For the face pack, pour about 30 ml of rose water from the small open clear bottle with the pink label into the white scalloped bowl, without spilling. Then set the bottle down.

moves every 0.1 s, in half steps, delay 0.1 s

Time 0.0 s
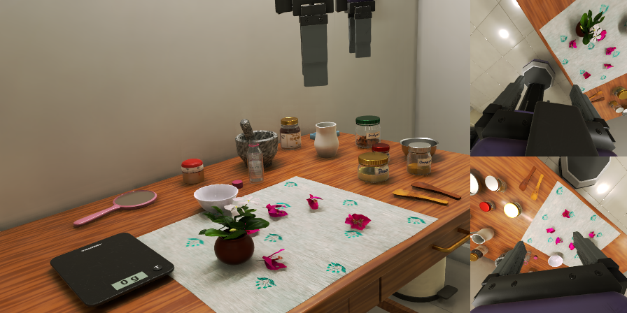C517 R562526496500600500488500401094e613467429 L525524407500600500512500599094e566491338

hold
R498500502502498500500
R496502506504494500500
R492504516510484498500
R486508526514474498500
R482512534520466498500
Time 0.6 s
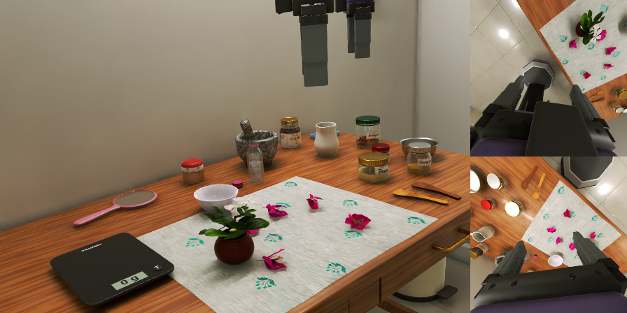C517 R562526497500600502491502400094e613467429 L525524407500600500512500599094e566491338

R478516538522462498500
R478518542526460496500
R476520544526458496500
R476522544526458496500
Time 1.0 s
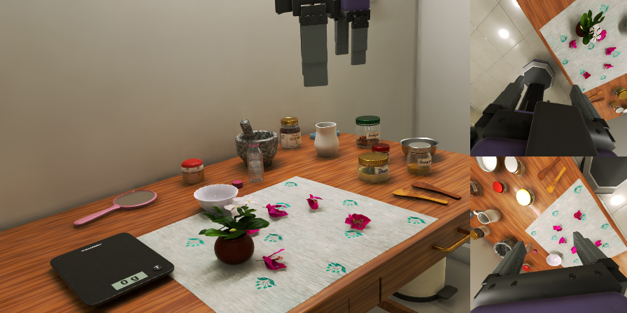C517 R558529504500599514513514402094e611468430 L525524407500600500512500599094e566491338

R476524544526458498500
R476526544526458498500
R476528544526458498500
R474530544526458498500e488504506
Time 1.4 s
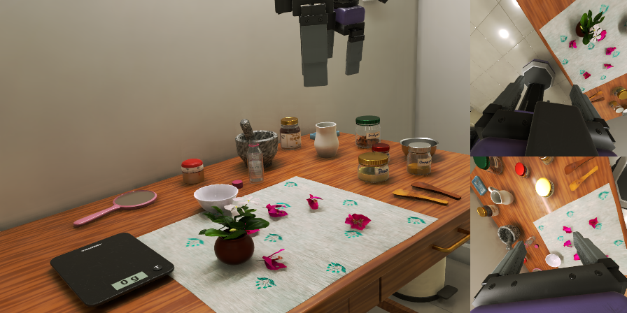C517 R554534512496595531540530413094e609468432 L525524407500600500512500599094e566491338

R474532542526458496500
R476534542526460496500
R476534542526460498500
R476536542526458498500
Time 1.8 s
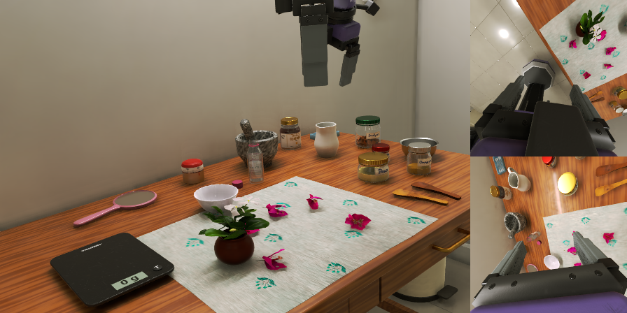C517 R549539520489590542560540431094e607469434 L524524407500600500512500599094e566491338

R476536542526458498500
R474538540526458496500
R474538540526458498500
R474540538526458498500
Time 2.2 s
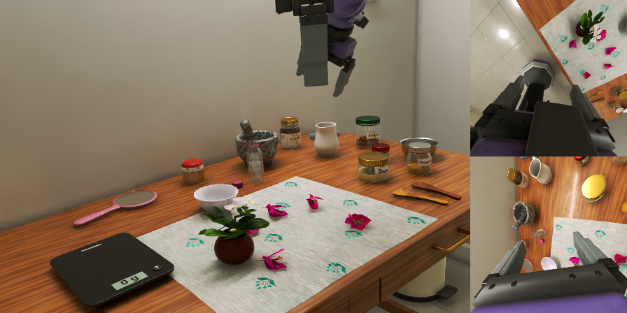C517 R545545526480584550574547452094e606469438 L525524407500600500512500599094e566491338

R476540538526458498500
R476542536524458498500
R476542536524458498500
R474542534524458498500
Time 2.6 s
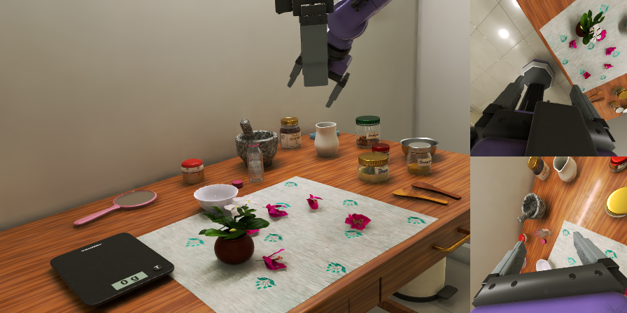C517 R541552533468576556584551479094e606470445 L525524407500600500512500599094e566491338

R476542534526458498500
R476544532526458498500
R476544530526458498500
R476542530526460498500
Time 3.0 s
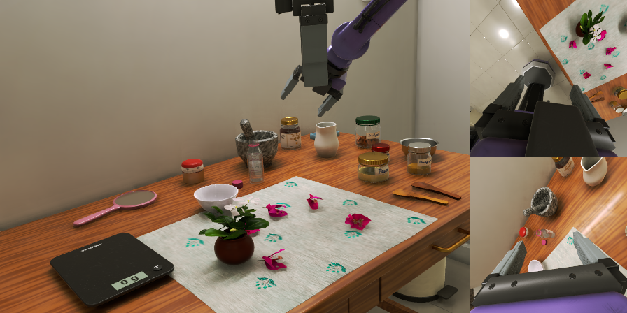C517 R536559539454569556586550508094e606472456 L525524407500600500512500599094e566491338

R476542528526460498500
R478542526526458496500
R478542524524458496500
R478542522524458498500e522540580
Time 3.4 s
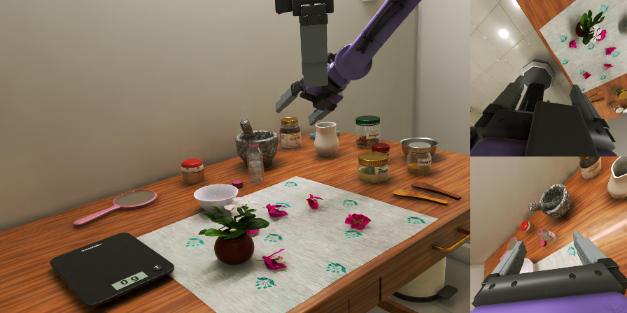C517 R531567544440561553580544540094e606479471 L524524407500600500512500599094e566491338

R478542522524458498500e520544576
R478540520526458498500e512546566
R478540518526458498500e496546550
R480538514524458498500e492546544
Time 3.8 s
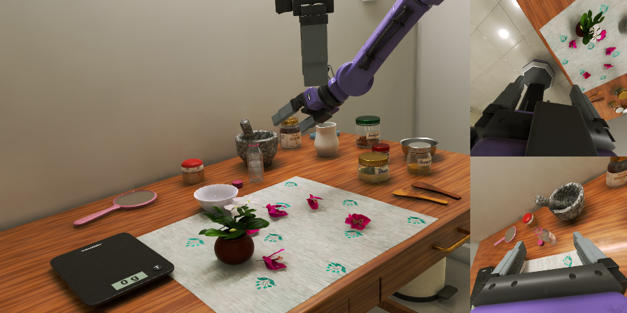C517 R528574547430555546570536562094e608484480 L525524407500600500512500599094e566491338

R480538512524458498500e498548546
R482536510524458496500e508550550
R482536510524460496500e512552548
R482534508524460498500
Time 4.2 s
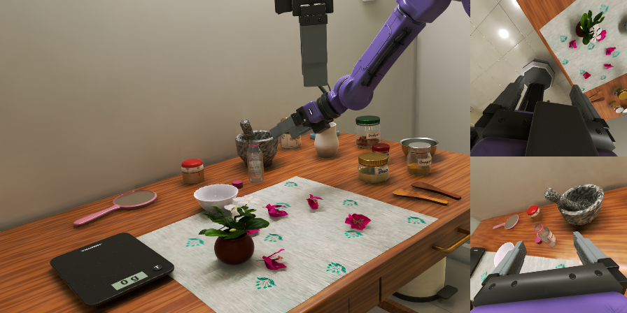C517 R524580550421550535552524582094e608492488 L524524407500600500512500599094e566491338

R482534506524458498500
R482530502524460498500
R482528500524460496500e496546526
R486522498520468498500e500540522
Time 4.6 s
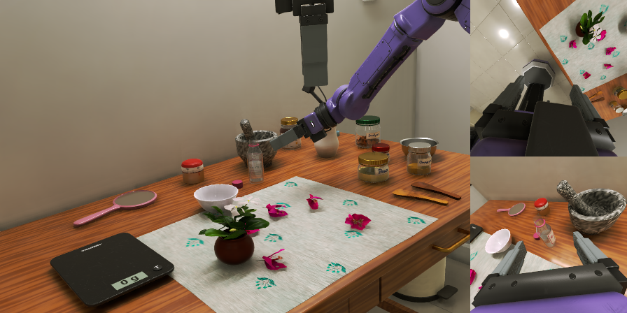C517 R520586551415548522530511595094e608501495 L525524407500600500512500599094e566491338

R492516500514476498500
R496510498508486500500
hold
R500500498
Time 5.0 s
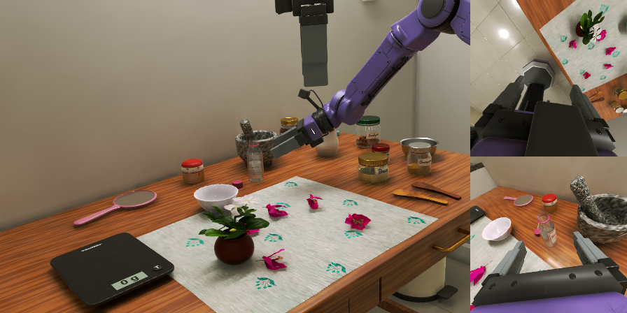C517 R518590551413547512513500599094e607507498 L525524407500600500512500599094e566491338

hold
hold
R498500500
R492506500
R484516500
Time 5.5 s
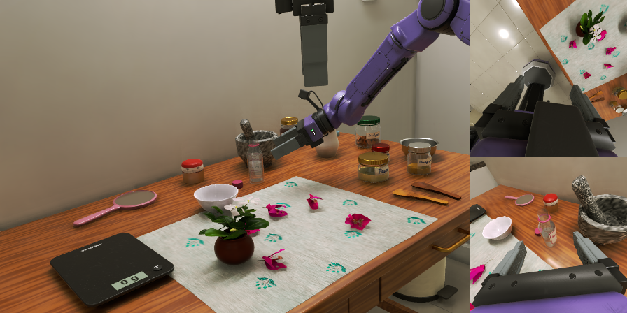C517 R518590551412547512513500599094e607508498 L525524407500600500512500599094e566491338

R466532502
R452546504
R436550506
R432548508
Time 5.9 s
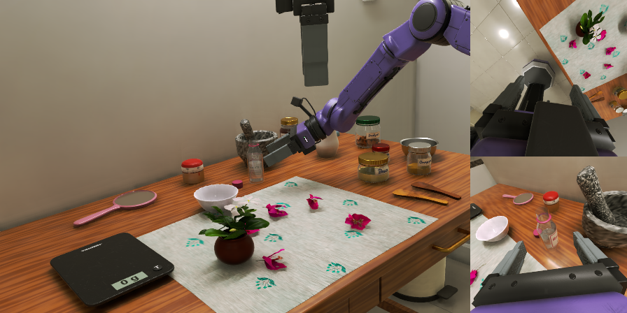C517 R512596551412547511513500599094e604513498 L525524407500600500512500599094e566491338

R438540506
R448532506
R460522504
R470514504
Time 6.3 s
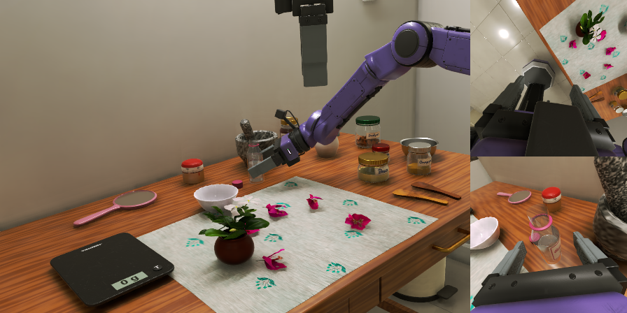C517 R502603552412547511513500599094e594524497 L524524407500600500512500599094e566491338

R480508502
hold
hold
hold
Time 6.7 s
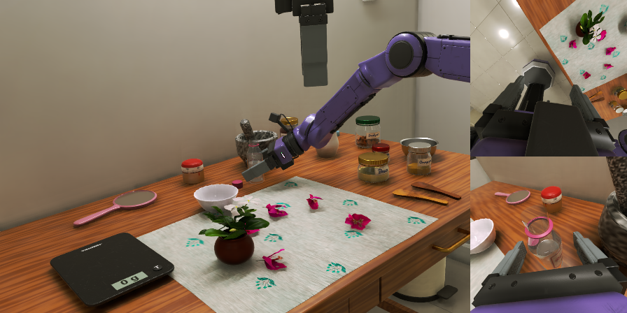C517 R498604553412547512513500599094e590528495 L525524407500600500512500599094e566491338

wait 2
R500500498500500500460
R500500498500500500460
R500500500500500500460
R500498500500500500460
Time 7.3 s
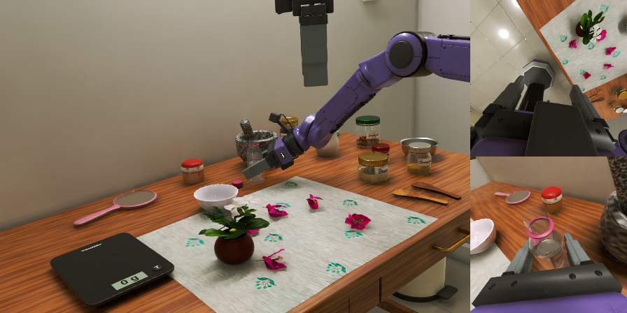C517 R498604552412547512513500599054e590528495 L525524407500600500512500599094e566491338

R500498500500500500460
R500498500500500500490
R500498500500500500490
R500498500500500500490
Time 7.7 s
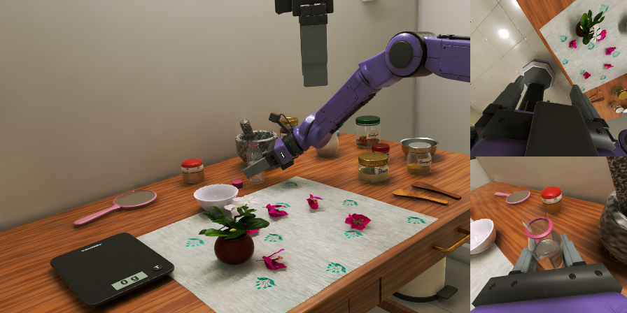C517 R498604553412547512513500599046e590528495 L525524407500600500512500599094e566491338

hold
hold
R502500498
hold
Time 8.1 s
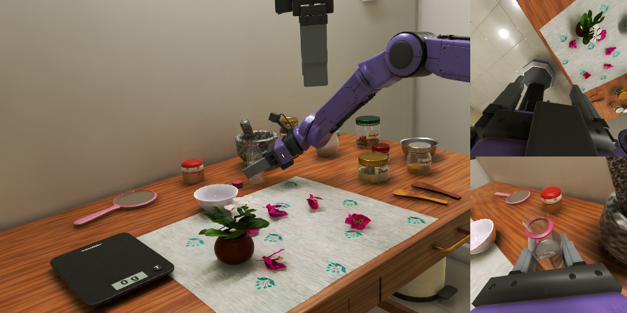C517 R498604553412547512513500599046e590528495 L525524407500600500512500599094e566491338

hold
hold
R500488500
R500472498
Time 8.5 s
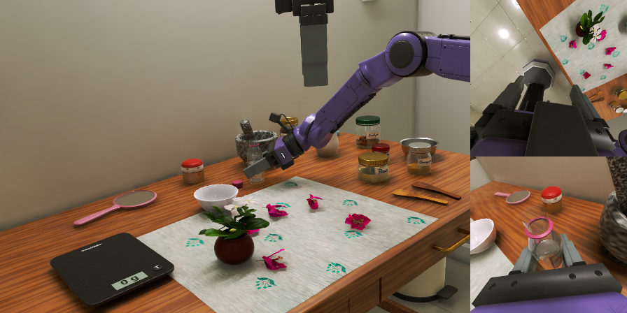C517 R499604553412547512513500599046e591528495 L525524407500600500512500599094e566491338

R498446494502500498500
R498428488504500492500
R498424482512502482500e500416476
R500434478518502470500e484412456
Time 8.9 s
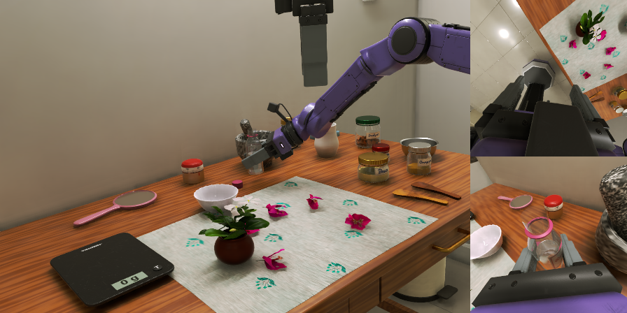C517 R498595551414549512513499599046e591521494 L525524407500600500512500599094e566491338

R500450474524502462500e466420438
R500462472526502458500e446432416
R500472468526504456500e434448402
R498478464526504456500e428464390
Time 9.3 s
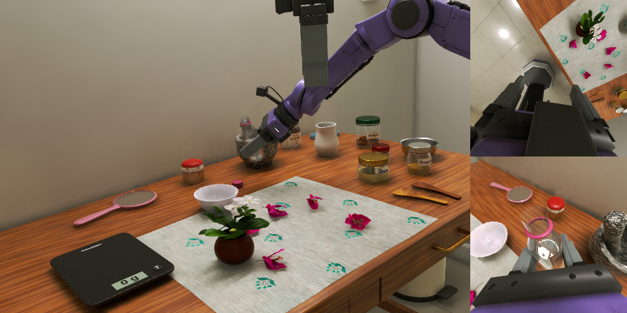C517 R498587546428565522512480597046e585505481 L525524407500600500512500599094e566491338

R498486460526504456500
R498494456526502456500
R498502454524502456500
R498508454524502456500
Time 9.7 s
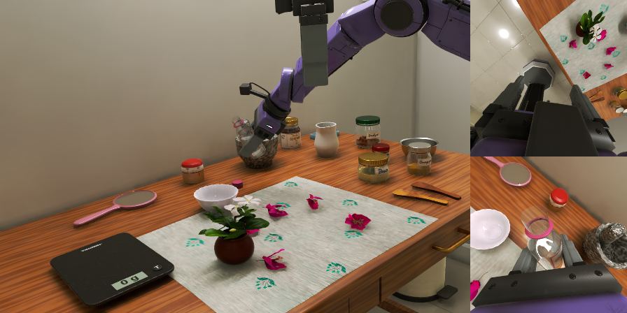C517 R498585540446577534506463593046e573504461 L525524407500600500512500599094e566491338

R498514456524504456500
R498518456526504456500
R500524458526502456500
R500528458524502456500
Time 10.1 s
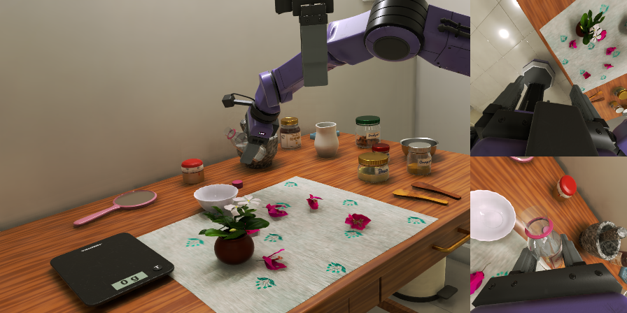C517 R498587533465582545498451587046e565511447 L525524407500600500512500599094e566491338

R500534460522502460500
R500536462520502464500
R498536470514502476500
R498528478508500486500
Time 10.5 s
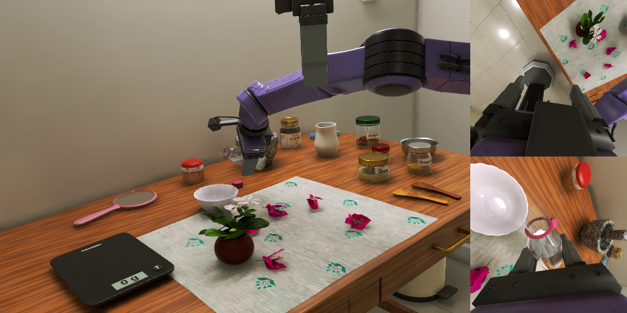C517 R498592526485581556486442580046e561524436 L524524407500600500512500599094e566491338

R498518486
hold
hold
hold
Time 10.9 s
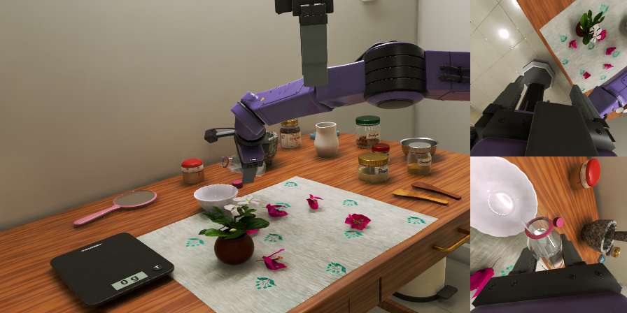C517 R498596524488580558484441579046e560529433 L525524407500600500512500599094e566491338

hold
hold
hold
hold
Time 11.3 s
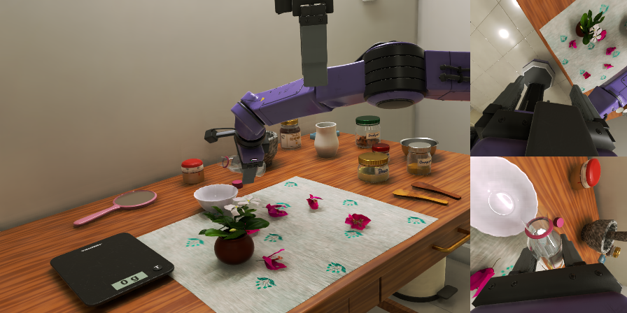C517 R498596524488580558484441579046e560529433 L525524407500600500512500599094e566491338

hold
hold
hold
R502500500504502494500
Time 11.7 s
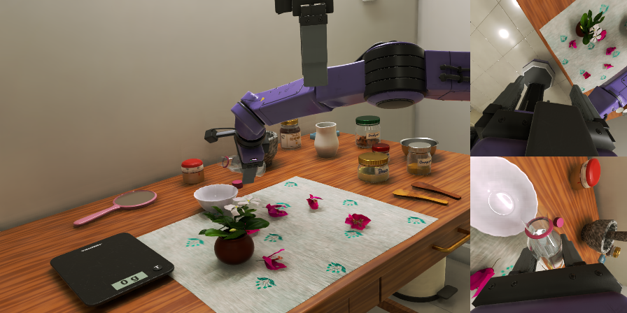C517 R498596524488580558484441579046e560529433 L525524407500600500512500599094e566491338

R504502502506502490500
R506502502510500482500
R508500504512500478500
R508496504514500474500e496542504
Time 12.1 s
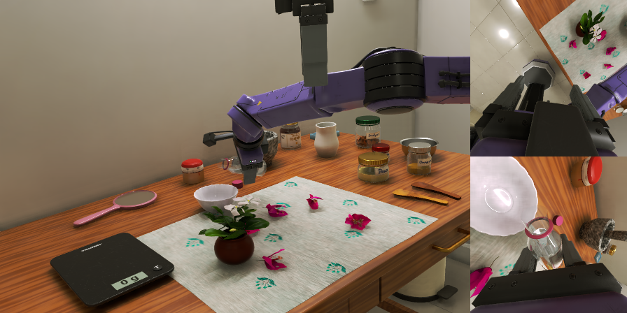C517 R499596525493579561480439577046e560531433 L525524407500600500512500599094e566491338

R506496504514500474500e500552504
R506496502514500474500
R504498500512500478500
R504496500510500482500
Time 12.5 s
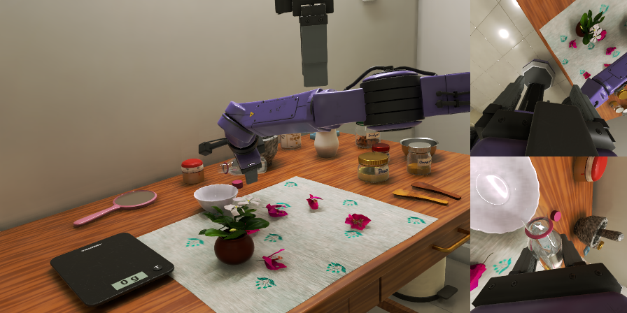C517 R500595525505574568471436571046e559539434 L525524407500600500512500599094e566491338

R502496500508500486500e500526512
R502496502506500488500
R502498500504500492500
R502498500504500494500e500516504
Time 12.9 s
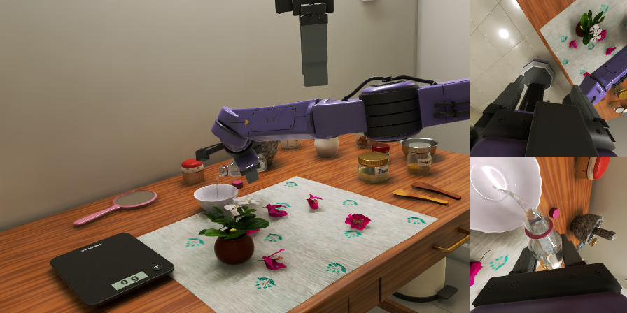C517 R500595525512569571465436568046e560543436 L525523407500600500512500599094e566491338

R500498500e502516500
Re502514500
R500498500502500498500
Re502512500
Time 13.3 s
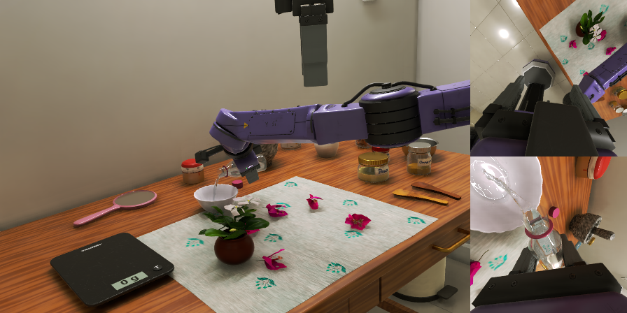C517 R500595525513568572464436567046e560546436 L524524407500600500512500599094e566491338

R500498500502500496500
hold
Re502510504
R502498500500500498500
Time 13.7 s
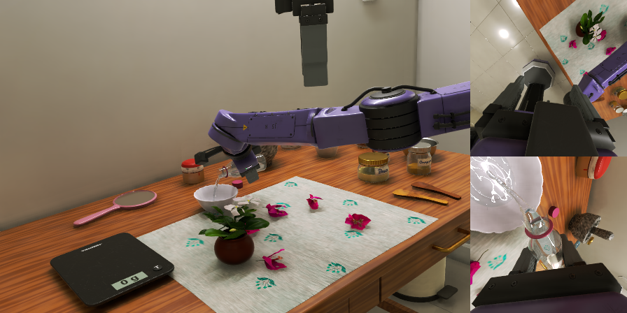C517 R500595525514567573462436567046e560547437 L525524407500600500512500599094e566491338

hold
R502498500502500498500e502512500
R500498500502500498500e502514504
Re502514504
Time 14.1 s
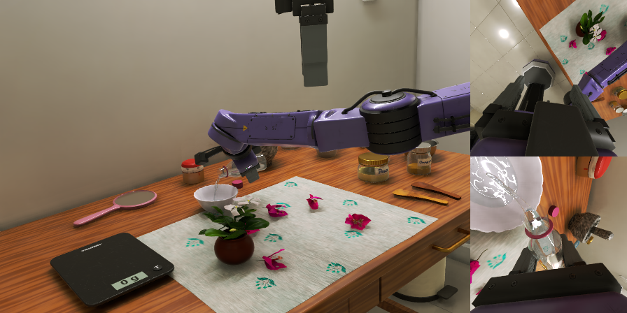C517 R500595525515567573462436566046e560549437 L525524407500600500512500599094e566491338

hold
hold
Re502510500
R500500498498500506500
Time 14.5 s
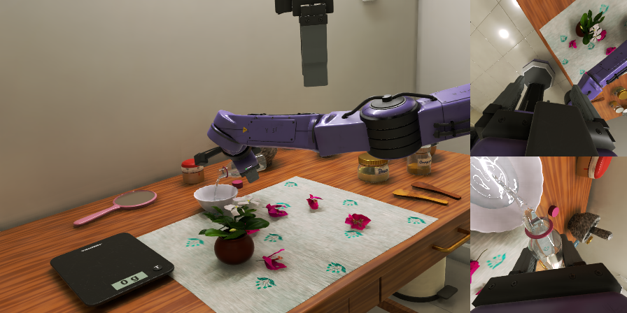C517 R500595525515566573461436566046e561551438 L525524407500600500512500599094e566491338

R500504498494500512500
R498506498486500524500
R496506496480500534500
R492504494478500542500
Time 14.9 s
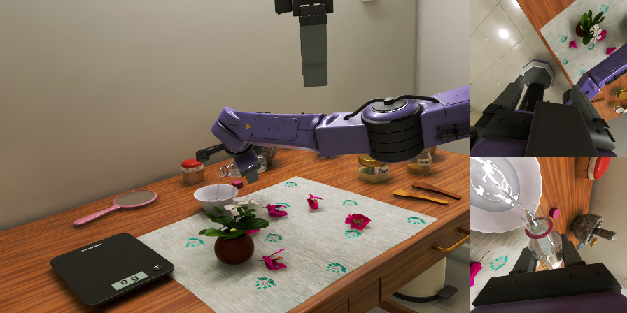C517 R500596525507572569469436571046e560550434 L524524407500600500512500599094e566491338

R490502494478500542500
R490500494482500534500e498464478
R492496496486500526500e498468486
hold
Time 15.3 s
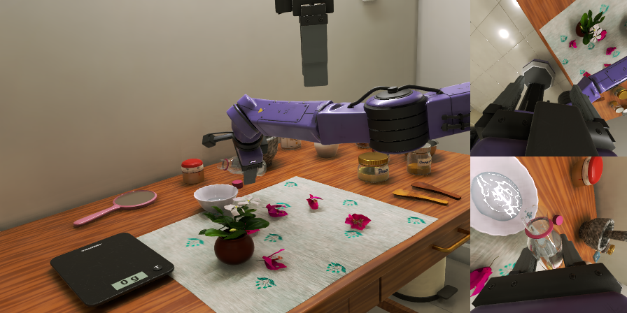C517 R498596524491580560482440578046e560545430 L525524407500600500512500599094e566491338

hold
hold
hold
hold
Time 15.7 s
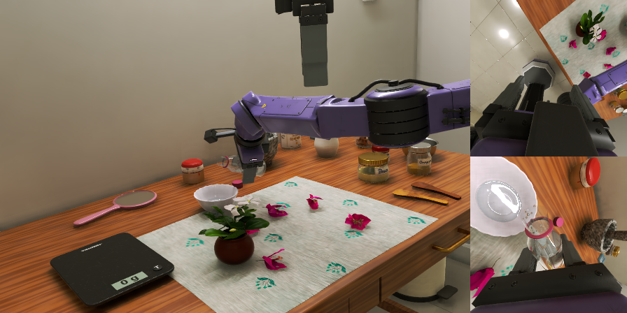C517 R498596524488580558484440579046e560544430 L525524407500600500512500599094e566491338

hold
hold
R500498500
R502492504498500502500
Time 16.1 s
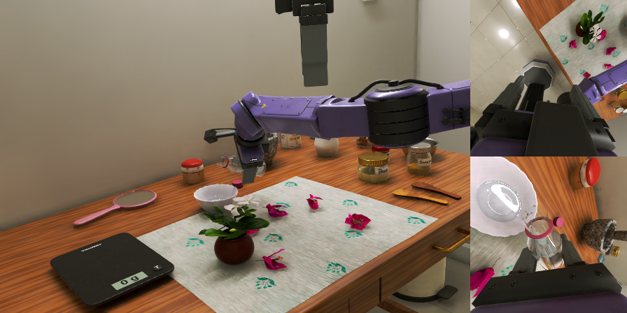C517 R498596524489580559484440579046e560544430 L525524407500600500512500599094e566491338

R502482510498500506500
R502472520492498514500
R502464530488498522500
R502464534482498532500
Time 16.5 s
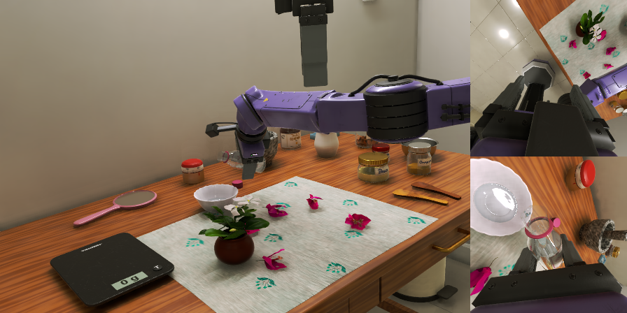C517 R498592526484581556486442580046e560542430 L524524407500600500512500599094e566491338

R502466536480498538500
R500472536478498542500
R500476540476498542500
R500480540476498542500
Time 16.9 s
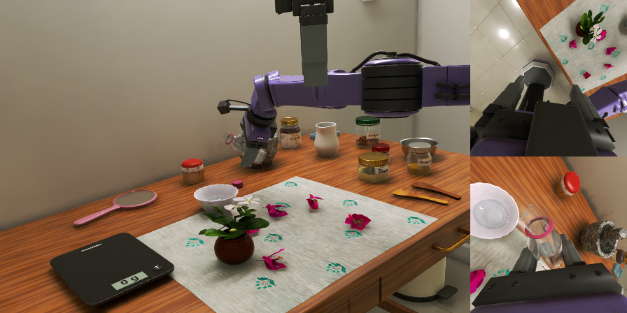C517 R498587533466582546497450587046e559534435 L525524407500600500512500599094e566491338

R502484542476498542500
R502490542476498542500
R502494542476498542500
R502502542476498542500
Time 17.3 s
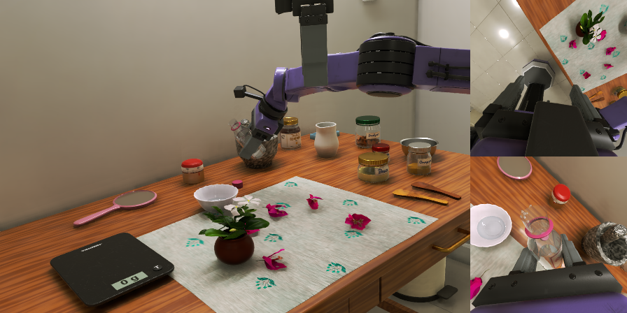C517 R498585540446577534507465593046e561527444 L525524407500600500512500599094e566491338

R504508542478498540500
R502516538476498540500
R502522534476496542500
R502530528476496542500
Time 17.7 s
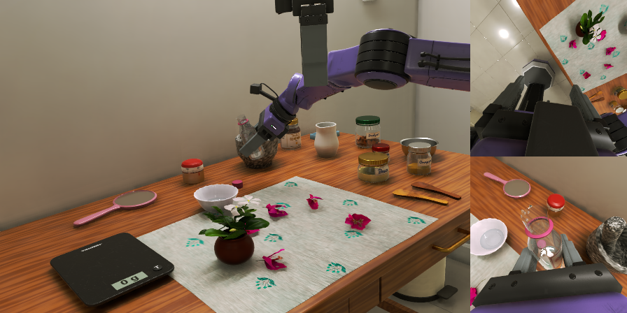C517 R498587548426564521513483598046e564526460 L525524407500600500512500599094e566491338

R502536524478498540500
R500552520480498534500
R502566518484498524500
R502566512492498514500
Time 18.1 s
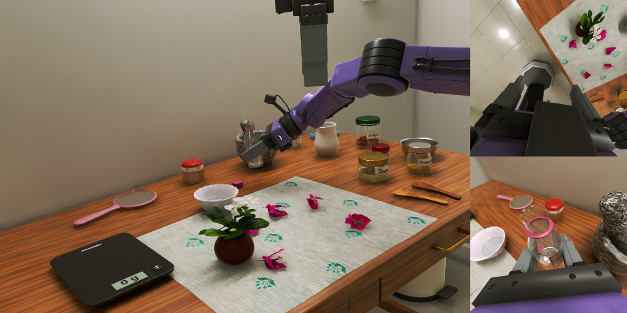C517 R498594551415550513514497599046e568530469 L525524407500600500512500599094e566491338

R502554506
R502540500
R502526498
R502514498
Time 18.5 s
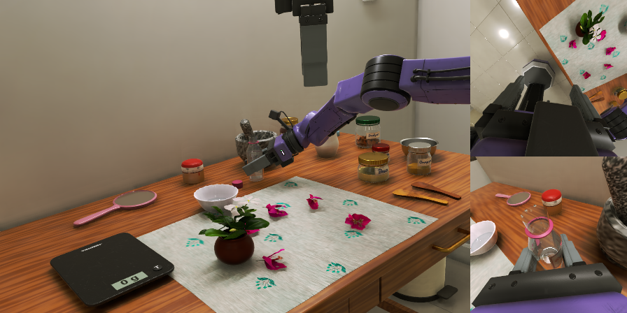C517 R498603553412547512513500599046e571539475 L525524407500600500512500599094e566491338

hold
hold
hold
R500500500500500500540
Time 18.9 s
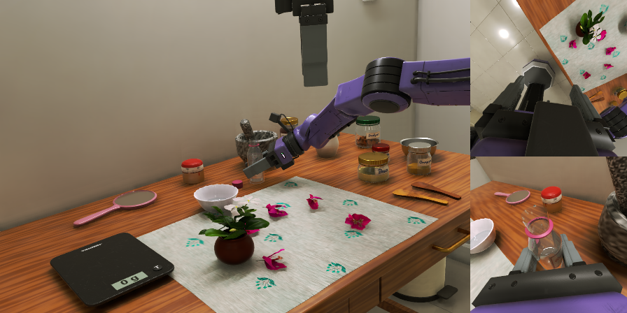C517 R499604553413547512513500599046e571540475 L525524407500600500512500599094e566491338

R500500500500500500540
R500500500500500500533
hold
hold
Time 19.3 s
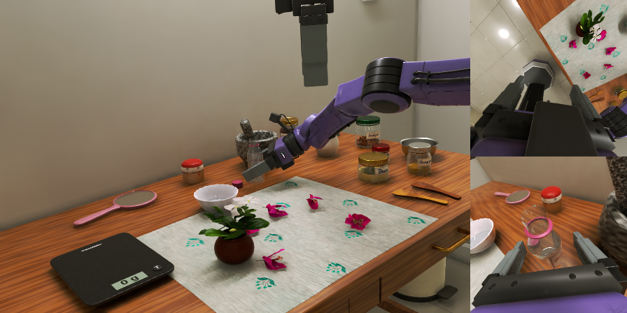C517 R499604553413547512513500599094e571540475 L525524407500600500512500599094e566491338

hold
hold
hold
R510494498
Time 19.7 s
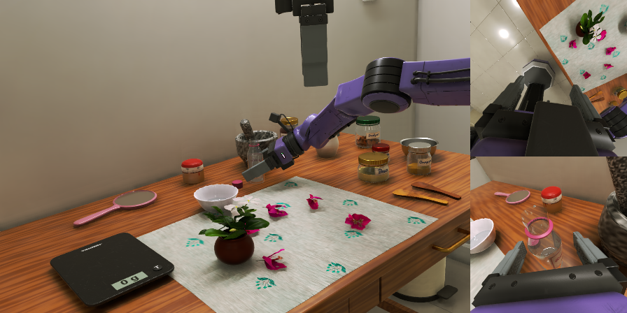C517 R499604553413547512513500599094e571540475 L525524407500600500512500599094e566491338

R522488496
R542474494
R562460490
R580440488
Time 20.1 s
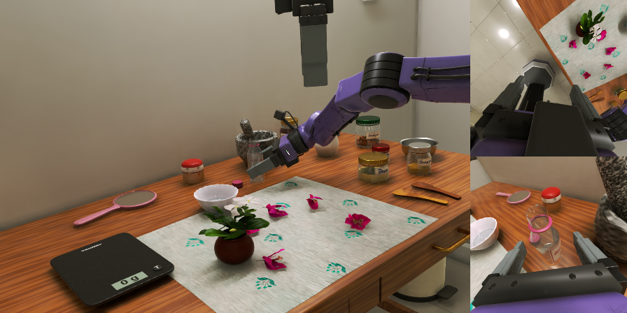C517 R503602552412547512514500599094e570537474 L524524407500600500512500599094e566491338

R590426486
R582420488
R568426490
R546442492
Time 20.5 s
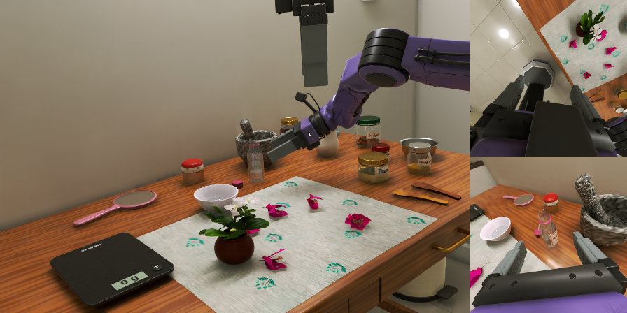C517 R519588550412547513514499599094e568524469 L525524407500600500512500599094e566491338

R530460496
R514478498
hold
hold
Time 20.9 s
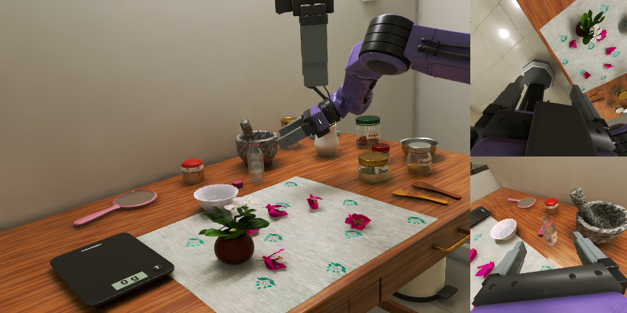C517 R523583549413547512514500599094e569520467 L525524407500600500512500599094e566491338

hold
hold
hold
hold
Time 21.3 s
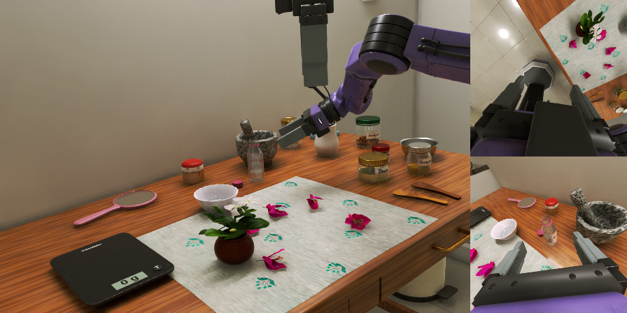C517 R523583549413547512513500599094e569520467 L525524407500600500512500599094e566491338

hold
hold
hold
hold
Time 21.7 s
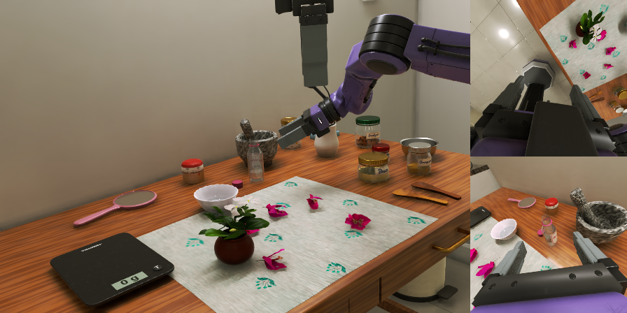C517 R523583549413547512513500599094e569520468 L525524407500600500512500599094e566491338

hold
hold
hold
hold
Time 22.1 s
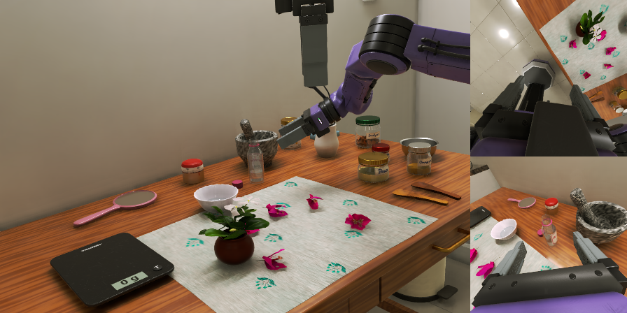C517 R523583549413547512513500599094e569520468 L525524407500600500512500599094e566491338

hold
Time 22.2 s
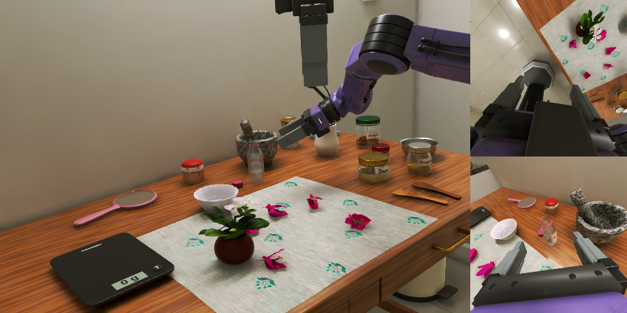C517 R523583549413547512513500599094e569520468 L525524407500600500512500599094e566491338

hold
hold
hold
hold
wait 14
done
